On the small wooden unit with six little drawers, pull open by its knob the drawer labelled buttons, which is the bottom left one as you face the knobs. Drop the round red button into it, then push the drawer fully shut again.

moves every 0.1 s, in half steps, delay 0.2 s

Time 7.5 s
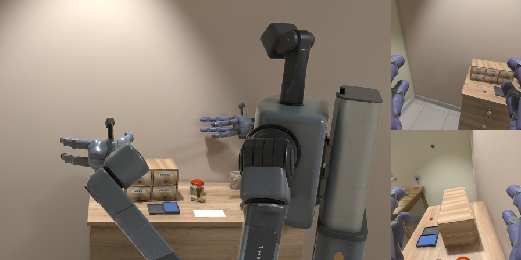C514 R523626762403507476477514596151t522413676i522587676m478587676r478413676e608660681 L441601589459511590591496542151t522588676i522412676m478412676r478588676e537660483

hold
Le499490486
Le499474463
Le499462451
Le499460451
Le498458453
Le498456455
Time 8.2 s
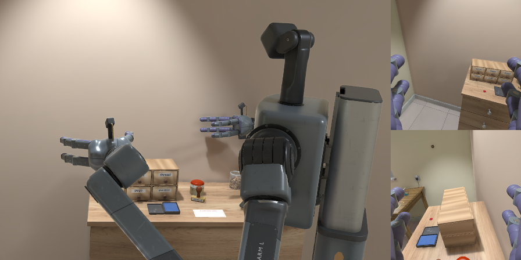C514 R523626762403507476477514596151t522413676i522587676m478587676r478413676e608660681 L441601589459512590591496542151t522588676i522412676m478412676r478588676e537654476

Le498456457
Le497456461
Le497456463
Le498454465
Le498456469
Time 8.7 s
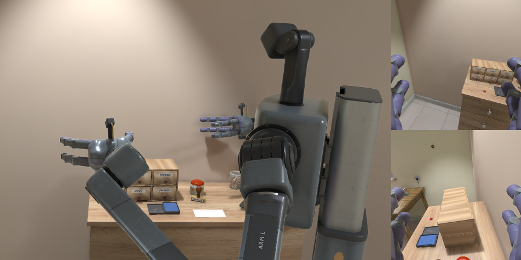C514 R523626762403507476477514596151t522413676i522587676m478587676r478413676e608660681 L441601589459512590591496542151t522588676i522412676m478412676r478588676e536642464

Le497456471
Le499458473
Le498458477
Le498460479
Le497462481
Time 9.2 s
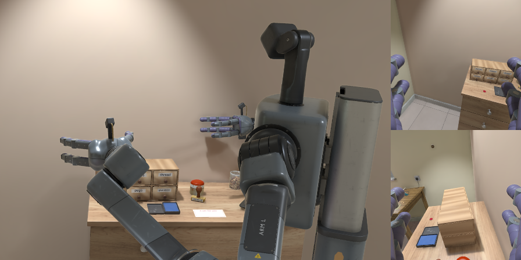C514 R523626762403507476477514596151t522413676i522587676m478587676r478413676e608660681 L441601589459512590591496542151t522588676i522412676m478412676r478588676e535630455

Le497464483
Rt500504500i500496500m500496500r500504500 L500498502e496468487
R496500497t500512500i500488500m500488500r500512500 L499500506
R493502493498502498500 L496504513
R486504485497504495500t500509500i500489500m500489500r500511500 L491506529498500500500
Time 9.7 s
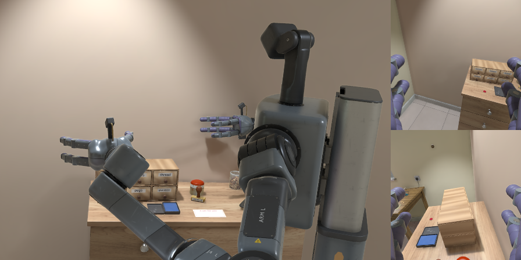C514 R523626762403507476477514596150t522415676i522584676m478584676r478416676e608660681 L441601590459512590591496542151t522588676i522412676m478412676r478588676e534619450

R481506482497506493500t500506500i500489500m500489500r500511500 L489508537496500499500
R484506487497504493500t500505500i500489500m500489500r500511500 L490508531
R491504492497504495500t500505500i500489500m500489500r500511500 L494504519498500500500
R495502493t500507500i500489500m500489500r500511500 L498502512
R496502491t500508500i500489500m500489500r500511500 L498502512
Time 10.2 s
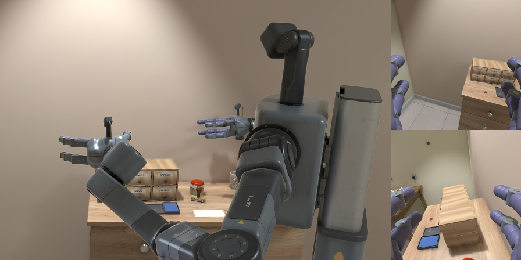C514 R519627759403511480482517597117t522430676i522566676m478566676r478435676e609661678 L439603597459513590591496542151t522588676i522412676m478412676r478588676e523609449

R493500493498502498500t500509500i500489500m500489500r500511500 L495502515498500500500
R493502495t500509500i500489500m500489500r500511500 L495504515
R493502495498502498500t500509500i500489500m500489500r500511500 L496504511
R493502493498502498500t500509500i500488500m500488500r500512500 L496504511
R494500491498502498500t500509500i500488500m500488500r500512500 L496502513498500500500
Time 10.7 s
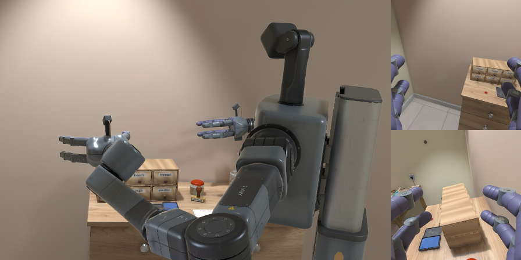C514 R517628757403512481484519597087t522443676i522549676m478549676r478451676e610661676 L438604601459515590591496542151t522588676i522412676m478412676r478588676e517602449

R493502493498502498500t500511500i500488500m500488500r500512500 L494502513
R491504492498504498500t500512500i500487500m500487500r500513500 L494504513
R490504490499504496500t500512500i500488500m500488500r500512500 L495504517498500498500
R488504488499504496500t500513500i500494500m500494500r500506500 L494504519
R488504488499504496500t500513500i500496500m500496500r500504500 L492504521498500500500
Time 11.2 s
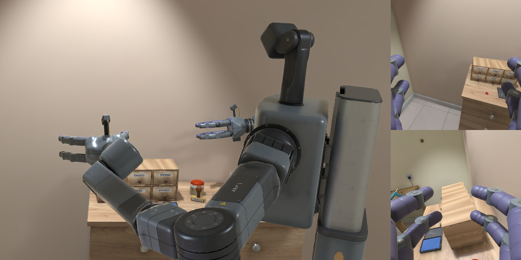C514 R515629755402515484487521597052t522459676i522531676m478531676r478469676e610662674 L437605605459516590591496542151t522588676i522412676m478412676r478588676e512600451

R486504487497504495500t500504499i500492498m500492498r500508498 L494506521496500499500
R486504487497504495500t500513495i500477492m500477492r500523492 L494504521
R488504488496504497500t500506498i500493498m500493498r500507498 L492504519
R483506483497506495500t500514496i500487495m500487495r500513495 L490508531496500497500
R467510470494510489500t500497503i500513504m500513504r500487504 L484512554494500497500
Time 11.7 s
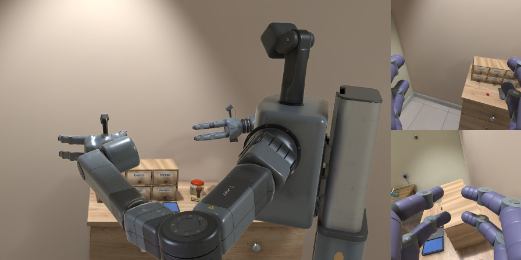C514 R511630752403519488492523597017t522477674i522513672m478513672r478487672e611663671 L435607611459518590591497542151t522588676i522412676m478412676r478588676e505604455

R457516460492514486500 L477516571492500499500
R453516455492516486500 L474518577492500499500
R453514455490516486500 L476516577492500497500
R455514455490518486500 L478516575492500497500
R455516455492518488500e506502481 L478518575492500499500
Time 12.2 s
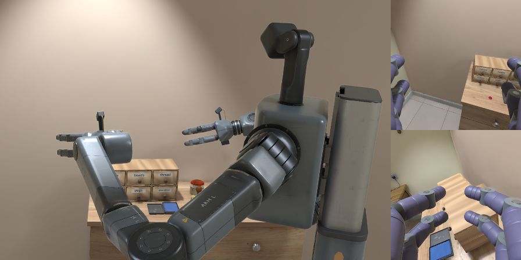C514 R501634742404529498507530595028t522476676i522523676m478523676r478477676e614663665 L429611628460523589591497542151t522588676i522412676m478412676r478588676e492618469

R453516455492516488500e503504486 L476518575492500497500
R453514457492516488500e501500496 L476518577492500497500
R453514457492518488500 L476518577492500499500
R455516457492518488500 L476518575494500499500
R455516455492518488500 L476518575494500497500
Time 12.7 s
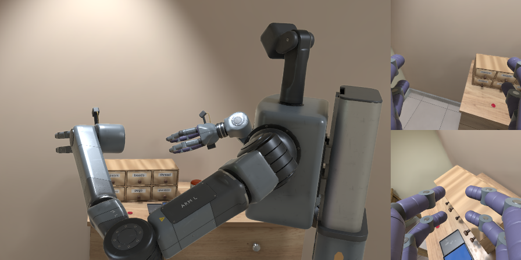C514 R488638731409540511526536590029t522476676i522524676m478524676r478476676e616663661 L423616649461530587591498541151t522588676i522412676m478412676r478588676e478627492

R453514455492518488500e476510510 L476518575492500497500
R451514455492518488500e466514510 L476518575492500499500
R453516455492520488500e462514509 L476518575494500499500
R453516457494520489500e456516508 L476518575494500497500
R453514457494520491500 L476518575494500497500
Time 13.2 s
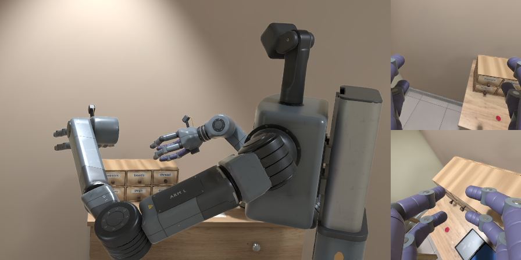C514 R475643719417551523546538580029t522476676i522524676m478524676r478476676e612665663 L416621671462537585591499541151t522588676i522412676m478412676r478588676e470627514

R453514455494520491500 L476518577492500499500
R455516457494518491500e444512516 L477518573492500499500
R458512462496518491500e454502538 L480516565494500497500
R462510465495516493500e470482578 L481514560496500497500
R469508470495514495500e483458613 L483510550498500500500
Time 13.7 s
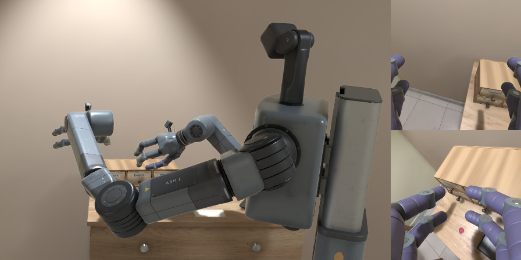C514 R462648707428560535564538567029t522476676i522524676m478524676r478476676e598669665 L410626692463543582591500541151t522588676i522412676m478412676r478588676e466623537

R476510477497510495500e488444622 L487512540498500500500
R479510480497508495500e482440611 L488510534496500499500
R479508480497508495500e471444592 L488508532
R476510477497510495500e456440584 L487514538498500500500
R468518474495514495500e439434580 L483522548496500497500
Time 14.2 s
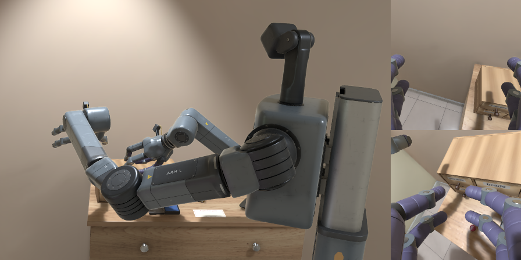C514 R455651700435564542573536558029t522476676i522524676m478524676r478476676e591658692 L406629704464547581591500540151t522588676i522412676m478412676r478588676e467619552

R464524475495516495500e425436568 L482526552
R465530477495518493500e422442551 L483536550496500499500
R467534482495518493500e424450535 L484546544
R472538489497516495500e439462523 L487552536
R478542496497514495500e453472514 L487558526
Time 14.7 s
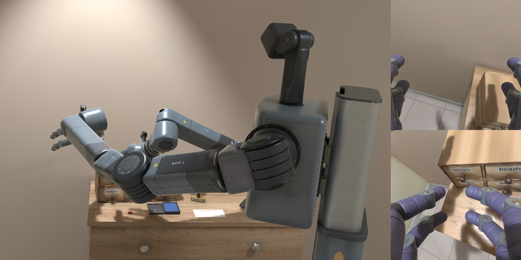C514 R446657694446568549583533544029t522476676i522524676m478524676r478476676e574642712 L402637718466550579592500540151t522588676i522412676m478412676r478588676e471614568

R483544505497512495500e468480508 L490554521
R488544510498510498500e480484507 L493548515500498500500
R492546513498508498500e489488506 L497542508
R495544515498508498500e491490504 L500536502
R495544517498508498500e491490504 L498534498
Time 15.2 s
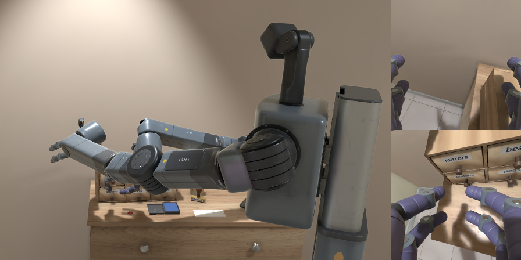C514 R441670696456571555589531532029t522476676i522524676m478524676r478476676e561634716 L399652724465550579592500540151t522588676i522412676m478412676r478588676e479613582

R495542515498506498500e491492502 L500534500
R496536513498506498500e492494501 L500546500
R496532513e494496501 L500558500
R494522511500504500500e496498501 L502562500
R497516508 L502564500
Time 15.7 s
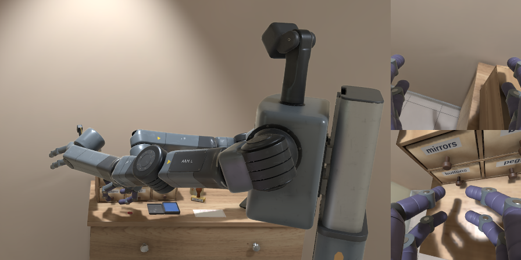C514 R440680700461572557592529526029t522476676i522524676m478524676r478476676e558632716 L399656724466548581591495541151t522588676i522412676m478412676r478588675e483614585

L502562502r500499501
R499506508 L503558505
L505556505
Lr500498501
R495504503 L504556503r500498501
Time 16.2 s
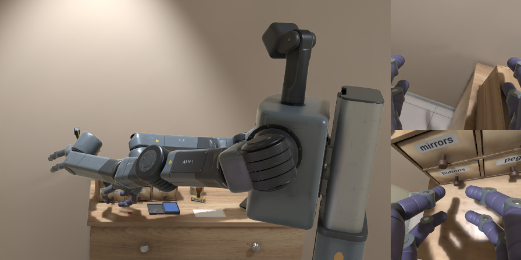C514 R440683701462572558592529525029t522476676i522524676m478524676r478476676e558632716 L399657723468547582590489541151t522588676i522412676m478412676r478588675e484613587

hold
hold
L503556505
hold
R497506508
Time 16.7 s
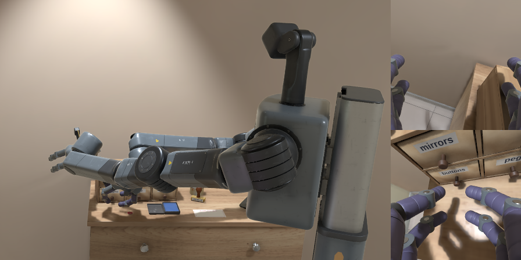C514 R440683700462572558592529525029t522476676i522524676m478524676r478476676e558632716 L399657723468547582590489541151t522588676i522412676m478412676r478588676e484614587

R494508509
hold
R495506505
hold
hold
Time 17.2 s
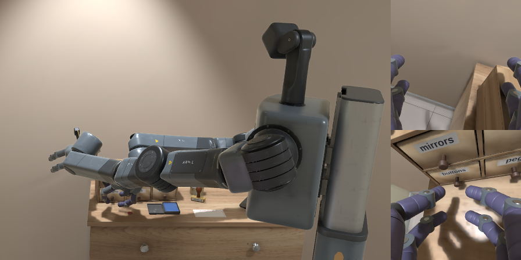C514 R440683701462572558592529525029t522476676i522524676m478524676r478476676e558632716 L399657723469547582590488541151t522588676i522412676m478412676r478588676e484614587

R497508508493498495500t500503500i500498500m500498500r500502500
R496508511485498491500t500504499i500495499m500495499r500505499 Lr500498502
R493510515478496486500t500512495i500483494m500483494r500517494
R491512519471494482500t500504499i500495499m500495499r500505499 Lr500497502
R488514520467492480500t500497502i500504502m500504502r500496502 Lr500497501
R488514520467492480500t500494503
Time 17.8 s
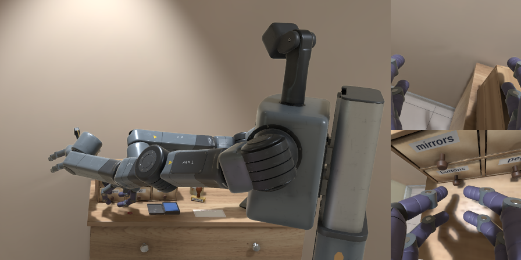C514 R439684702465579550594526524017t522481675i522518674m478518674r478482674e558631717 L399657723468547582590489541151t522588676i522412676m478412676r478588676e484614587

R488514520469492482500
R490514521469492482500
R490514523476494487500
R489514524483496493500
R492516523 Lr500497501
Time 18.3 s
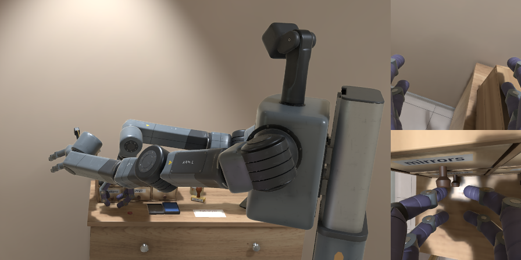C514 R438687705479595522596516525023t522479676i522521676m478521676r478479676e555630716 L399657723469547582590489541151t522588676i522412676m478412676r478588676e484614587

R492514521498500498500
R495510515
hold
hold
Rt500505500i500496500m500496500r500504500
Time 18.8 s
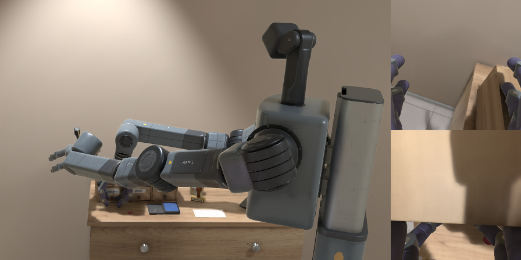C514 R436689709482597515596514525023t522479676i522522676m478522676r478478676e553630716 L399657724469547582590489541151t522588676i522412676m478412676r478588676e484614587

Ri500495500m500495500r500505500
Rt500506500i500495500m500495500r500505500
Rt500506500i500495500m500495500r500505500
Ri500495500m500495500r500505500
Rt500506497i500492497m500493497r500507497
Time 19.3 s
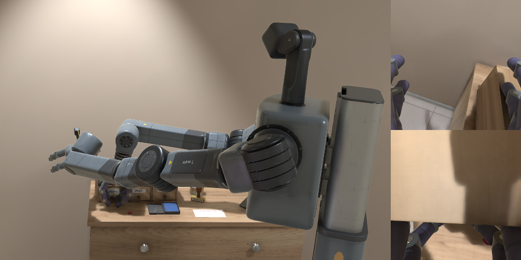C514 R437689709482597515596514525014t522484676i522517676m478517676r478483676e553630716 L399657723469547582590489541151t522588676i522412676m478412676r478588676e484614587

Rt500515492i500479490m500479490r500521490
Rt500521489i500471484m500473485r500527485
Rt500514493i500481491m500486493r500514493 Lr500496502
Rt500511495i500486494m500491496r500509496
Rm500490496r500510496
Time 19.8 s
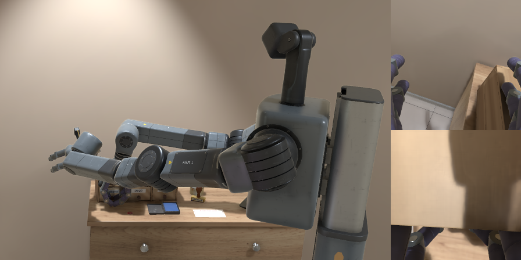C514 R436689709482597515596514525004t522488675i522511674m478507672r478493672e553630716 L399657724469547582591489541151t522588676i522412676m478412676r478588676e484614587

Rt500513495i500484493m500488495r500512495
Rt500516493i500480491m500484492r500516492
R498504502t500519491i500475487m500479489r500521489
R500506498t500521489i500472485m500477487r500523487
R502506490t500522489i500470484m500475486r500525486
R506504477
R509504461t500521489i500472485m500477487r500523487
R511504453t500520490i500474486m500478488r500522488
R514504448t500519491i500475487m500479489r500521489
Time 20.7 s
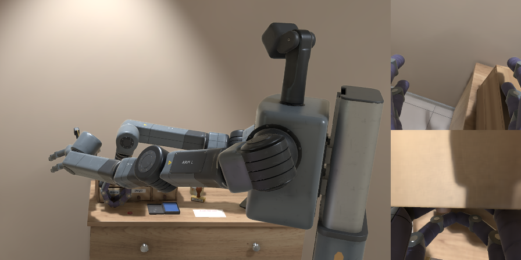C514 R437689707482597515596514525003t522489675i522511674m478507673r478494673e553630716 L399657724469547583591488540151t522588676i522412676m478412676r478588676e484614587

R514504444 Lr500495502
R512504445i500476488m500480490r500520490
R510504457t500518491
R508504469
R504504480t500517492i500478489m500482491r500518491
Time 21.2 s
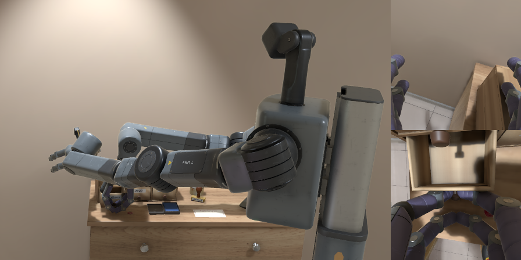C514 R440689694482597516596514525003t522489675i522511675m478507673r478493673e554632715 L399657724469547583591488541151t522588676i522412676m478412676r478588676e484614587

hold
Ri500479490m500483492r500517492
Rt500516493
Rt500512495i500484493m500487494r500513494
Rt500504498i500494498m500496498r500504498
Rt500499500i500501500m500501500r500499500
Rt500498500i500502500m500502500r500498500
Rt500497500i500502500m500503500r500497500 Lr500496502
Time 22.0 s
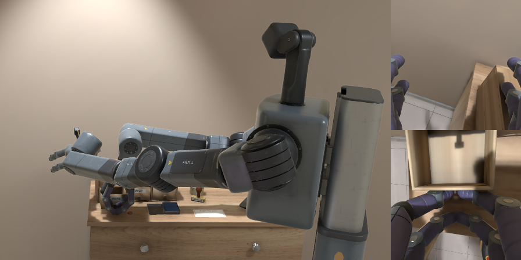C514 R441689692482597515596514525005t523488676i522512675m478508673r478492673e554632715 L399657724469547583591488541151t522588676i522412676m478412676r478588676e484614587

Rt500498499i500502499m500504500r500496500
Rt499495499i500505499m500508501r500492501
Ri500506500m500508502r500492502
Ri500504501m500507502r500493502
Rt500499501i500501501
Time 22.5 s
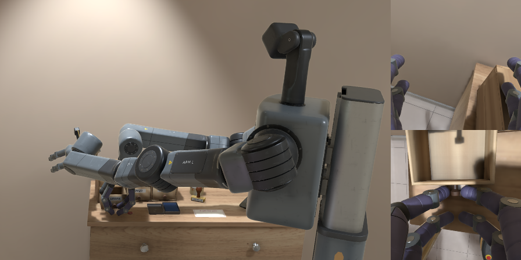C514 R441689690482597515596514525018t522481675i522518675m478514674r478486674e554632715 L399657723469547582590489541151t522588676i522412676m478412676r478588676e484614587

R497504504t500498501i500502501m500505501r500495501
R500498498 Lr500495502
R505492493
R518484491497496495500i500501500
R530478493494490491500
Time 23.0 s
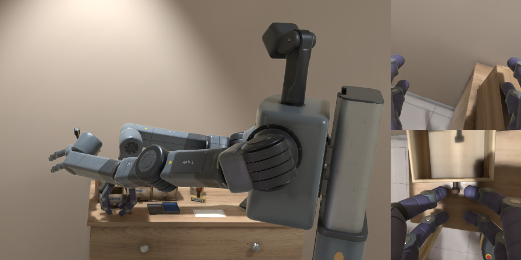C514 R442688689482597515596514525025t522478676i522522676m478522676r478478676e554632715 L399657723469547582591489541151t522588676i522412676m478412676r478588676e484614587

R540476503490484486500
R544480514489482482500
R536486515491486484500
R520492512494490491500
R508500510
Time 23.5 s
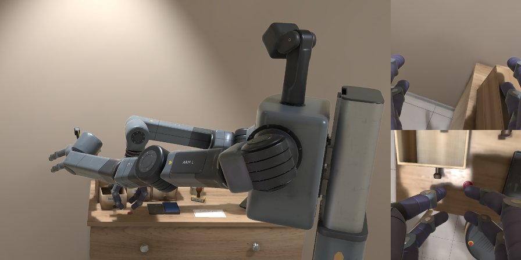C514 R453681688491599507593506536026t522478676i522523676m478522676r478478676e558629718 L399657724469547582591489541151t522588676i522412676m478412676r478587676e484614587

hold
R497506504498500498500
R495506503
hold
hold
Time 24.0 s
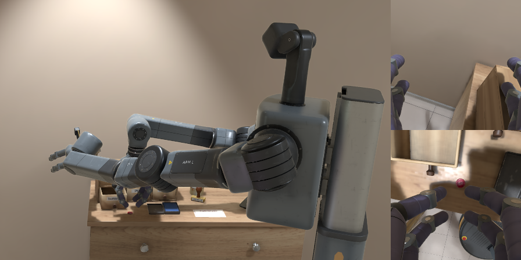C514 R455680689494600505592504539026t522478676i522523676m478522676r478478676e559627719 L399657724469547582591489541151t522588676i522412676m478412676r478587676e484614587

hold
R497506508
hold
hold
R499506506
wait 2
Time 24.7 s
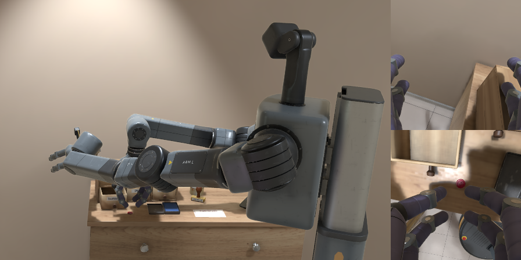C514 R455680689494600505592504539026t522478676i522523676m478522676r478478676e559627719 L399657724469547582591489541151t522588676i522412676m478412676r478587676e484614587

Rt500496501i500503501m500504501r500496501
Rt500481504i500519504m500519504r500481504
Rt500458505i500542505m500542505r500458505
Rt500448500i500554499m500553500r500447500
Rt500459496i500546495m500546495r500454495 Lr500496501
Rt500475494
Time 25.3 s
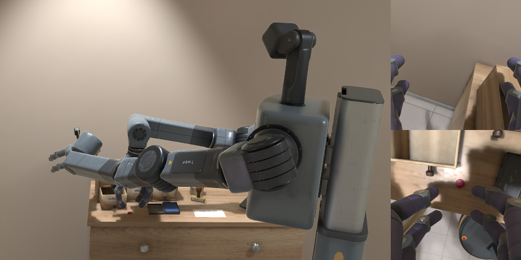C514 R455680689494600505592504539065t522457681i522541681m478541681r478459681e559627719 L399657724469547582591489541151t522588676i522412676m478412676r478587676e484614587

Rt500487497
Rm500504499 Lr500496502
hold
Rt500501500r500499500
Rt500507500i500496500m500495500r500505500
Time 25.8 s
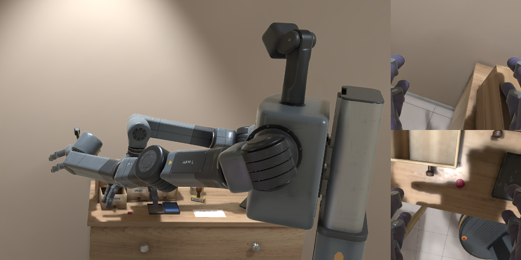C514 R455680689494600505592504539151t522411676i522587676m478587676r478413676e559627719 L399657724469547582591489541151t522588676i522412676m478412676r478588675e484614587

Rt500514500i500488500m500488500r500513500
Rm500488500
Rt500509500i500490500m500489500r500511500
Rt500506500i500490500m500489500r500512500
Rt500505500i500489500m500489500r500512500
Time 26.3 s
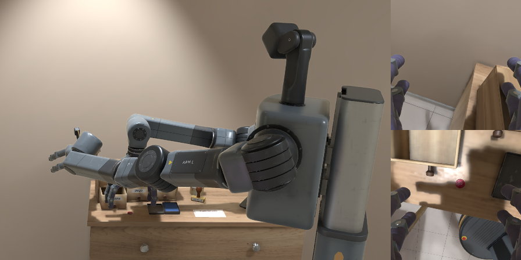C514 R455680689494600505592504539134t522423676i522577676m478577676r478424676e559627719 L399657724469547582591489541151t522588676i522412676m478412676r478588676e484614587

Rt500505500i500489500m500489500r500512500 Lr500495503
Rt500507500i500489500m500489500r500512500
Rt500508500i500489500m500489500r500512500
Rt500509500i500489500m500489500r500512500
Rt500509499i500489499m500488499r500512495
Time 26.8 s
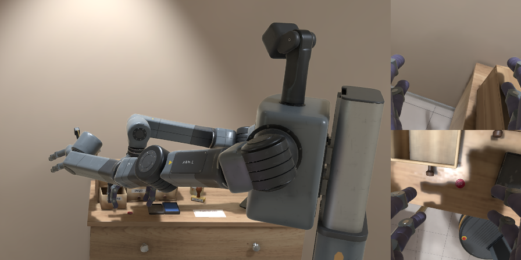C514 R455680689494600505592504539109t522432676i522561676m478560676r478441676e559627719 L399657723469547582591489541151t522588676i522412676m478412676r478588676e484614587

Rt500509499i500489495m500488493r500512489
Rt500509499i500488489m500488487r500513481 Lr500496501
Rt500509500i500487482m500487482r500511485
Rt500512493i500488485m500489487r500511491
Rt500512488i500489491m500490493r500509498
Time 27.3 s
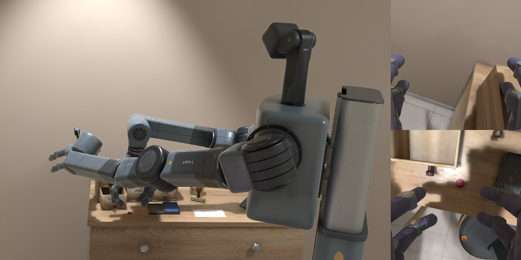C514 R455680689494600505592504539076t522447675i522543671m478541669r478463665e559627719 L399657723469547582591489541151t522588676i522412676m478412676r478587676e484614587

Rt500512484i500491497m500492498r500505500
Rt500512487r500503500
Rt500509492
Rt500507497
Rt500505500
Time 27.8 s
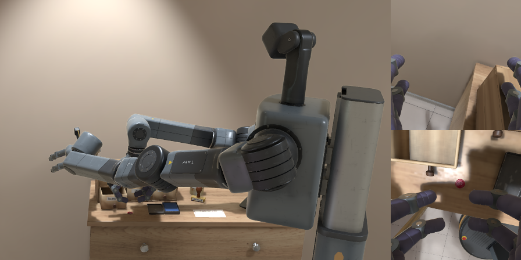C514 R455680689494600505592504539040t522467659i522526656m478526656r478474656e559627719 L399657724469547582591489541151t522588676i522412676m478412676r478588676e484614587

Rt500495503i500496498m500496498r500504498
Rt500502500i500499500m500500499r500501500
Rm500501500
Ri500502501m500502501
R497508506r500499500
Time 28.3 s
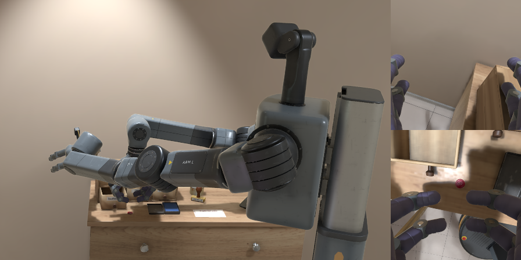C514 R455680689494600505592504539033t522471658i522523655m478523655r478477655e559627719 L399657724469547582591489541151t522588676i522412676m478412676r478588676e484614587

hold
R497508506
R497508506498500498500
R497508506
R497508506
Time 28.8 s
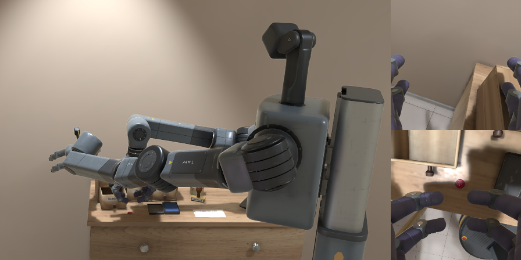C514 R455681689494600505592504539030t522475656i522525656m478525656r478475656e559627719 L399657724469547582591489541151t522588676i522412676m478412676r478588676e484614587

R497508506
R497510506 Lr500495502
R497510506498500498500
R497510506
R497510506
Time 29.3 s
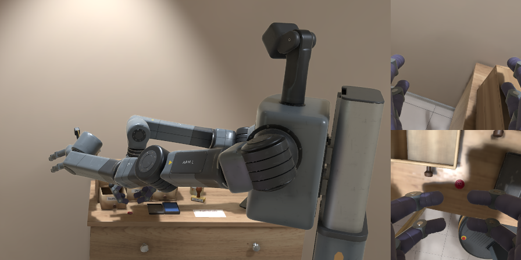C514 R455682689495600505592503539030t522475656i522525656m478525656r478475656e559628719 L399657724469547582591489541151t522588676i522412676m478412676r478588676e484614587

R497510506498500500500
R499510506498500498500
R499510506498500498500
R497512506
R497512506498500498500
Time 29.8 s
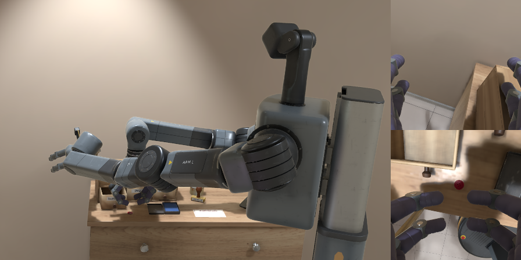C514 R456683690496600504592502539030t522475656i522525656m478525656r478475656e559628719 L399657724469547582591489541151t522588676i522412676m478412676r478587676e484614587

R497512506
R497512508496500497500
R499514508
R497512506
R497512506e501508496
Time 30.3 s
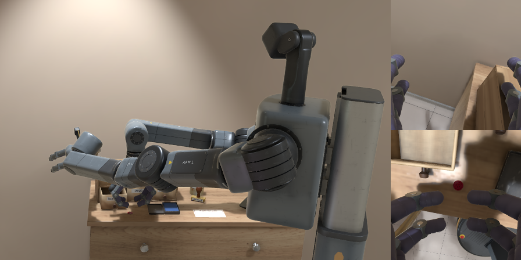C514 R456685690498600503592501539030t522475656i522525656m478525656r478475656e558628718 L399657724469547582591489541151t522588676i522412676m478412676r478588676e484614587

R497512506498500498500
R499512506
R497510506 Lr500496502
R497510504498500500500
R497510504
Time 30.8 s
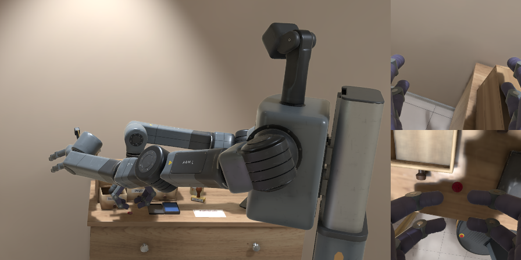C514 R456687690499600502592500539030t522475656i522525656m478525656r478475656e558630718 L399657724469547582591489541151t522588676i522412676m478412676r478588676e484614587

R499510506498500498500
R499510506
R497510506
hold
R497508506498500498500
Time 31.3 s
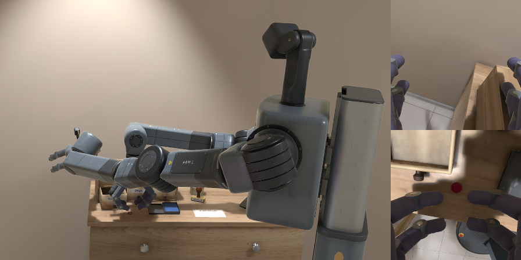C514 R456688690500600501592500539030t522475656i522525656m478525656r478475656e558630718 L399657724469547582591489541151t522588676i522412676m478412676r478588676e484614587

Lr500495502
R497508504
hold
hold
R497506506498500500500
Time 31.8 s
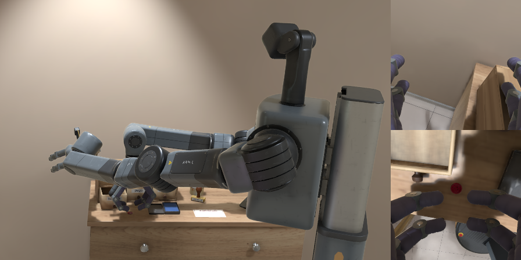C514 R456689690500600501592499539030t522475656i522525656m478525656r478475656e558630717 L399657724469547582591489541151t522588676i522412676m478412676r478588676e484614587

hold
hold
hold
R499518506
R499530506
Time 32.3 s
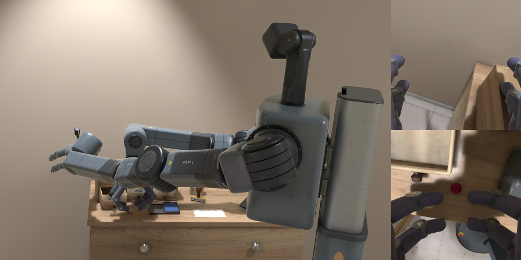C514 R456689690500600500592500539030t522475656i522525656m478525656r478475656e558630717 L399657724469547582591489541151t522588676i522412676m478412676r478587676e484614587

R499534506
R497532506
R497528504
R497522504 Lr500496502
R497514506
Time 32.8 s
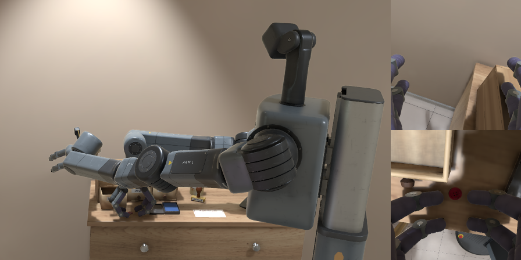C514 R457696690500600500592500539030t522475656i522525656m478525656r478475656e559632717 L399657724469547582591489541151t522588676i522412676m478412676r478588676e484614587

hold
Rt500504500i500496500m500496500r500504500 L501556504
Rt500511500i500489500m500489500r500511500
Rt500501499i500497499m500497499r500503499
Rt500501499i500496498m500496498r500504498
Rt500501499i500497498m500497498r500503498
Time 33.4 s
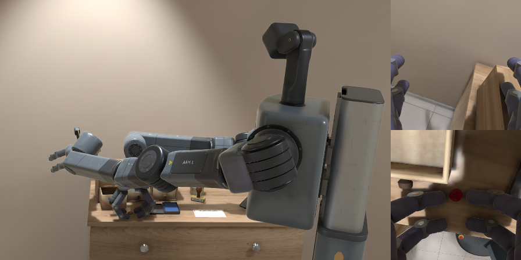C514 R457697690500600500592500539022t522480656i522521656m478521656r478479656e559632716 L399657723469547582591489541151t522588676i522412676m478412676r478588676e484614587

R499504506
R499496506r500502500
R497490504t500502500i500498500m500498500r500502500
R497484504i500497500m500498500
R497472506t500503499r500502500
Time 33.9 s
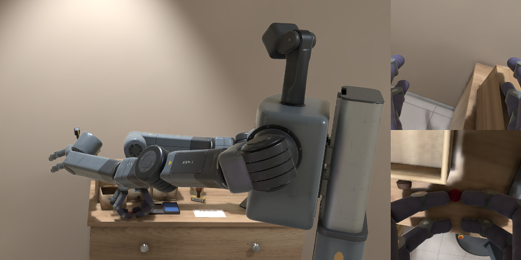C514 R457696690500600500592500539014t522483655i522516654m478515654r478485654e559632717 L399657724469547582591489541151t522588676i522412676m478412676r478588676e484614587

R495458505i500496499m500498500r500502500 Lr500495501
R493446507t500503499
R490440510500502500500t500503499i500495498
R478452518500506500500t500504499m500499500r500501500
R462472528500508500500m500499500r500501500
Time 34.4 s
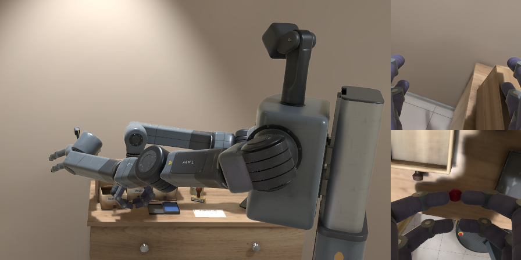C514 R457686690500600500592500539014t522483655i522516655m478513654r478487654e558629718 L399657724469547582591489541151t522588676i522412676m478412676r478588675e484614587

R446492539502512502500 Lr500496502
R439506546502516502500e460508483
R445514543502514502500 Lr500496503
R455518533502508502500
R469518525502504502500 Lr500495503
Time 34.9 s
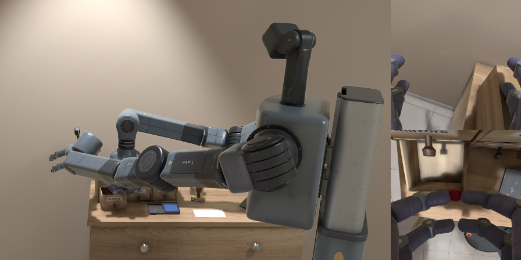C514 R446678698499600501596501530013t522484656i522516656m478512653r478488653e550628716 L399657724469547582591489541151t522588676i522412676m478412676r478588675e484614587

R480518519
R490514512 Lr500495502
hold
hold
hold
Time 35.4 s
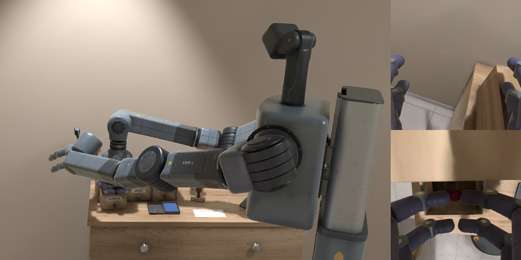C514 R439681703498600503597502526013t522484656i522516656m478512653r478488653e545628714 L399657723469547582591489541151t522588676i522412676m478412676r478588676e484614587

Rt500503498i500496498
Rt500501499i500499499
Rt500499500i500501500m500501500r500499500
Rt500497500i500502500m500502500r500498500 Lr500495501
Rt500496500i500504500m500504500r500496500
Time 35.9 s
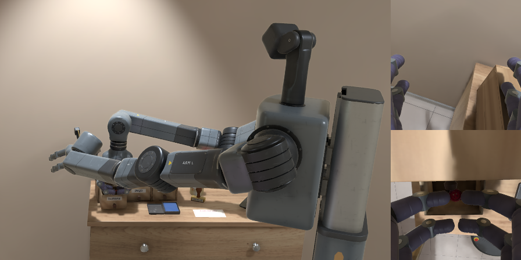C514 R439681703497600503597502526014t522484656i522517656m478512653r478488653e545628714 L399657724469547582591489541151t522588676i522412676m478412676r478587676e484614587

Rt500494500i500506500m500509501r500491501 Lr500496501
Rm500509502r500491502
hold
hold
hold
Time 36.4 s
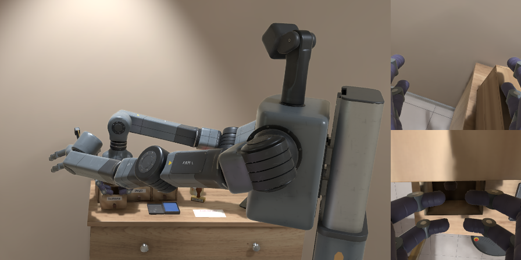C514 R439681703497600503597502526026t522477656i522522656m478521655r478479655e545628714 L399657724469547582591489541151t522588676i522412676m478412676r478588675e484614587

hold
hold
R499504496503500505500t500507500i500495501m500496501r500504501 Lr500495503
R501502486508500512500
R504502478516502515500i500495500m500495500r500505500 Lr500495503
R505506472521504518500t500503500i500494500m500495500r500505500
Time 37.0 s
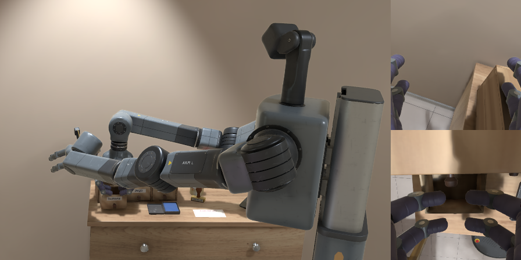C514 R439680702494600505597504526021t522480656i522521656m478521656r478479656e546628714 L399657724469547582591489541151t522588676i522412676m478412676r478588676e484614587

R505508472527504519500i500494500m500495500r500505500
R505512474527504517500t500503500i500495500m500495500r500505500
R504512478527504517500t500503500i500494500m500495500r500505500
R504514480529504518500t500504500i500494500m500495500r500505500
R501518484530506516500t500504500i500494500m500495500r500505500 Lr500495501
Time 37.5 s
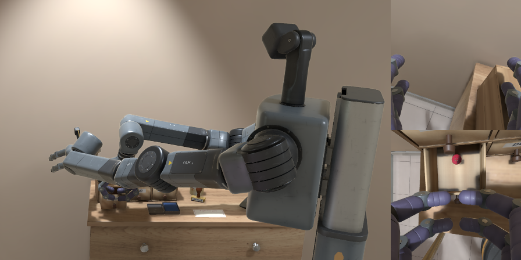C514 R441681694478593528596515525008t522486656i522513656m478513656r478487656e553629717 L399657723469547582591489541151t522588676i522412676m478412676r478588676e484614587

R498524489528506515500t500504500m500495500r500505500e491506492
R496530499528506513500t500504500m500496500r500504500e486496497
R497534508528506513500t500505500e478492496
R497530508523506510500t500502498i500495497m500496497r500504497e478490498
R497522506515504507500t500502498i500495497m500495497r500505497e480488498
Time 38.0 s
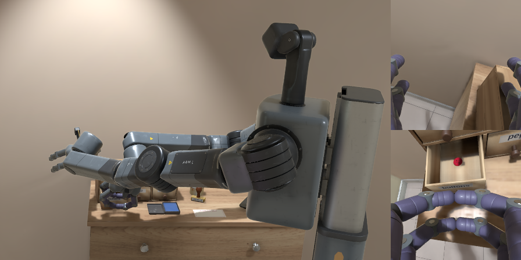C514 R441685692467577554594522525000t522491657i522507657m478508657r478492657e552630716 L399657724469547582591489541151t522588676i522412676m478412676r478588675e484614587

R495514505508502503500e488490500
R497508506502500500500 Lr500495503
hold
Rm500496498r500504498
Rt500501499i500497498
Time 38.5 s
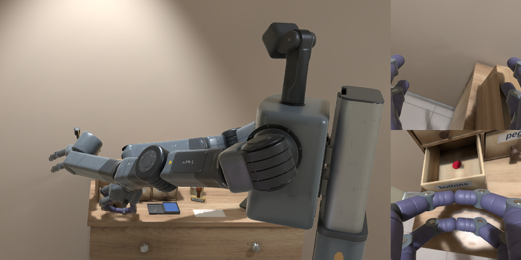C514 R441688692465569563594524525000t522491656i522507656m478508656r478492656e548627715 L399657724469547582591489541151t522588676i522412676m478412676r478588676e484614587

R495508507492498497500
R494510511485496493500e502480513
R495510517477496490500m500497498r500503498e505470519
R492510523474496487500e511476516
R488508530479496490500
R486508542489496496500
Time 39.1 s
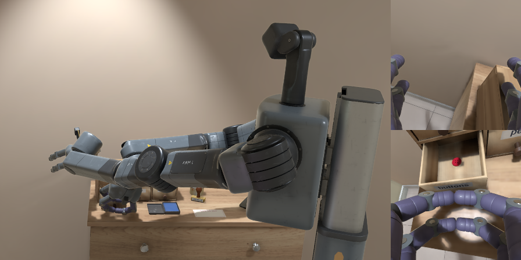C514 R440689693467577555594522525000t522491656i522507656m478508656r478492656e549624718 L399657723469547582591489541151t522588676i522412676m478412676r478588676e484614587

R481508562t500508495i500488493m500487492r500513492
R478508573t500514490i500478485m500478483r500522483
R479508569498500500500t501518487i500473480m500473478r500527478 Lr500495501
R481508562i500474481
R483506550t500516489m500473479
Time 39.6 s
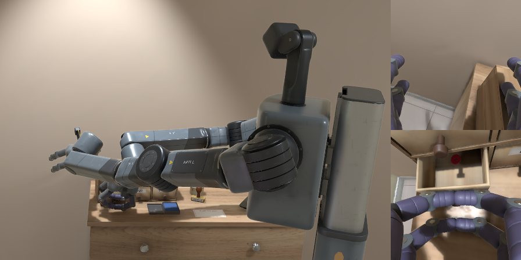C514 R438690702469583547595521525000t522493654i522506654m478507656r478493656e552621720 L399657723468547582590489541151t522588676i522412676m478412676r478588676e484614587

R486506542r500527480
R489506537i500473481m500473480
R490506533
hold
R492506523 Lr500494503
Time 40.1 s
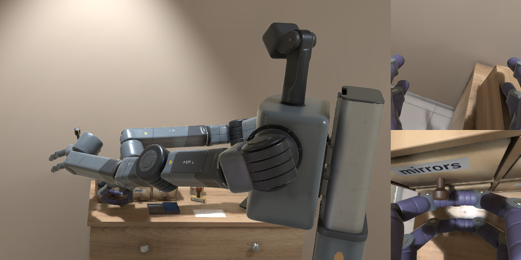C514 R436690711469583546594521525000t522494654i522506654m478506655r478494655e553619721 L399657724468547582590489541151t522588676i522412676m478412676r478588675e484614587

hold
hold
R496506513t500512491i500477485m500477484r500523483
R500502500t500496499i500497496m500497495r500503494 L501554504
R511498474t500478503i500521503m500521502r500479502 L501546504
R524492445502498500500t500473505i500530504m500530503r500470503 L502532502
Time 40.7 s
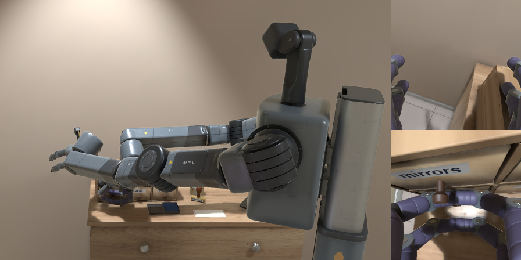C514 R436690712469583547595521525000t522493654i522506654m478506655r478494655e553619721 L399657724468547582590489541151t522588676i522412676m478412676r478588676e484614587

R539476440512496502500t501477504i500528504 L504508503
R551462444519494506500t501489501r500486502 L502484500
R553456453523494506500t500497499 L501460494
R549458464523496506500m500501500r500499500 L501440484r500498501
R535468474518498503500t500501500 L497438461r500503499
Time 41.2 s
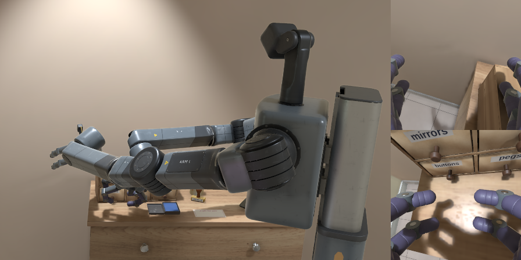C514 R445683698465577553593522530051t522464658i522535657m478535657r478465658e556618723 L400655724467550580591496541151t522588676i522412676m478412676r478584678e481615583

R519482483510498502500i500499500 L495448440r500505498
R507494493t500501500m500499500r500501499 L493458436
Rr500501500 L498466443
L499476459
L501486474
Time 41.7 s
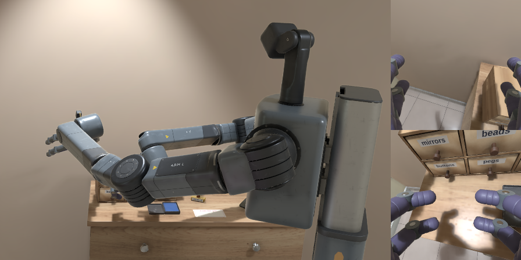C514 R452676694461569560591521535051t522465658i522535657m478535657r478465658e557617724 L398640711464550579591500541151t522587676i522412676m478412676r478587676e471616566

L500494488
hold
hold
hold
hold
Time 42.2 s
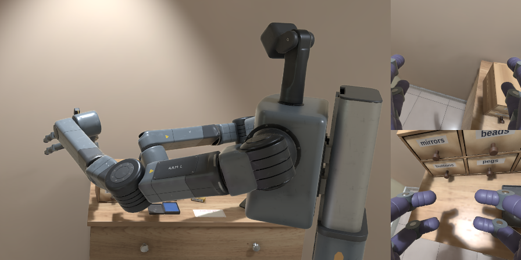C514 R452676694461570560591521535050t522465658i522535657m478535657r478465658e557617724 L399637706465550579591500541151t522588676i522412676m478412676r478587676e468617559

hold
R500500498
R501498496
R501496494
hold
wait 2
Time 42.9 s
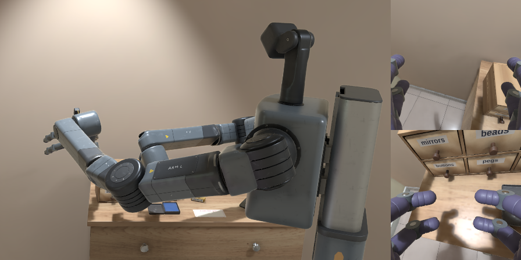C514 R452676693461570560591521535050t522465658i522535657m478535657r478465658e557617723 L399637706465550579591500541151t522588676i522412676m478412676r478587676e468617559

hold
hold
hold
hold
hold
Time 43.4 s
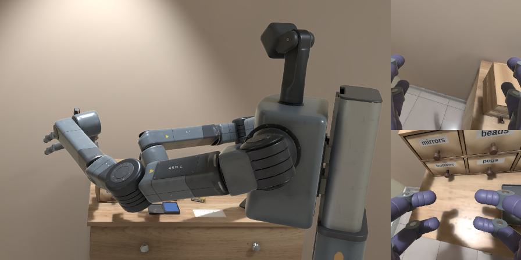C514 R452676693461570560591521535050t522465658i522535657m478535657r478465658e557617723 L399637706465550579591500541151t522588676i522412676m478412676r478587676e468617559

hold
hold
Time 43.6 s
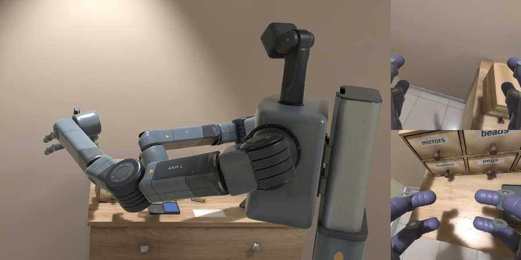C514 R452676693461570560591521535050t522465658i522535657m478535657r478465658e557617723 L399637706465550579591500541151t522588676i522412676m478412676r478587676e468617559

hold
hold
hold
hold
hold
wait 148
done
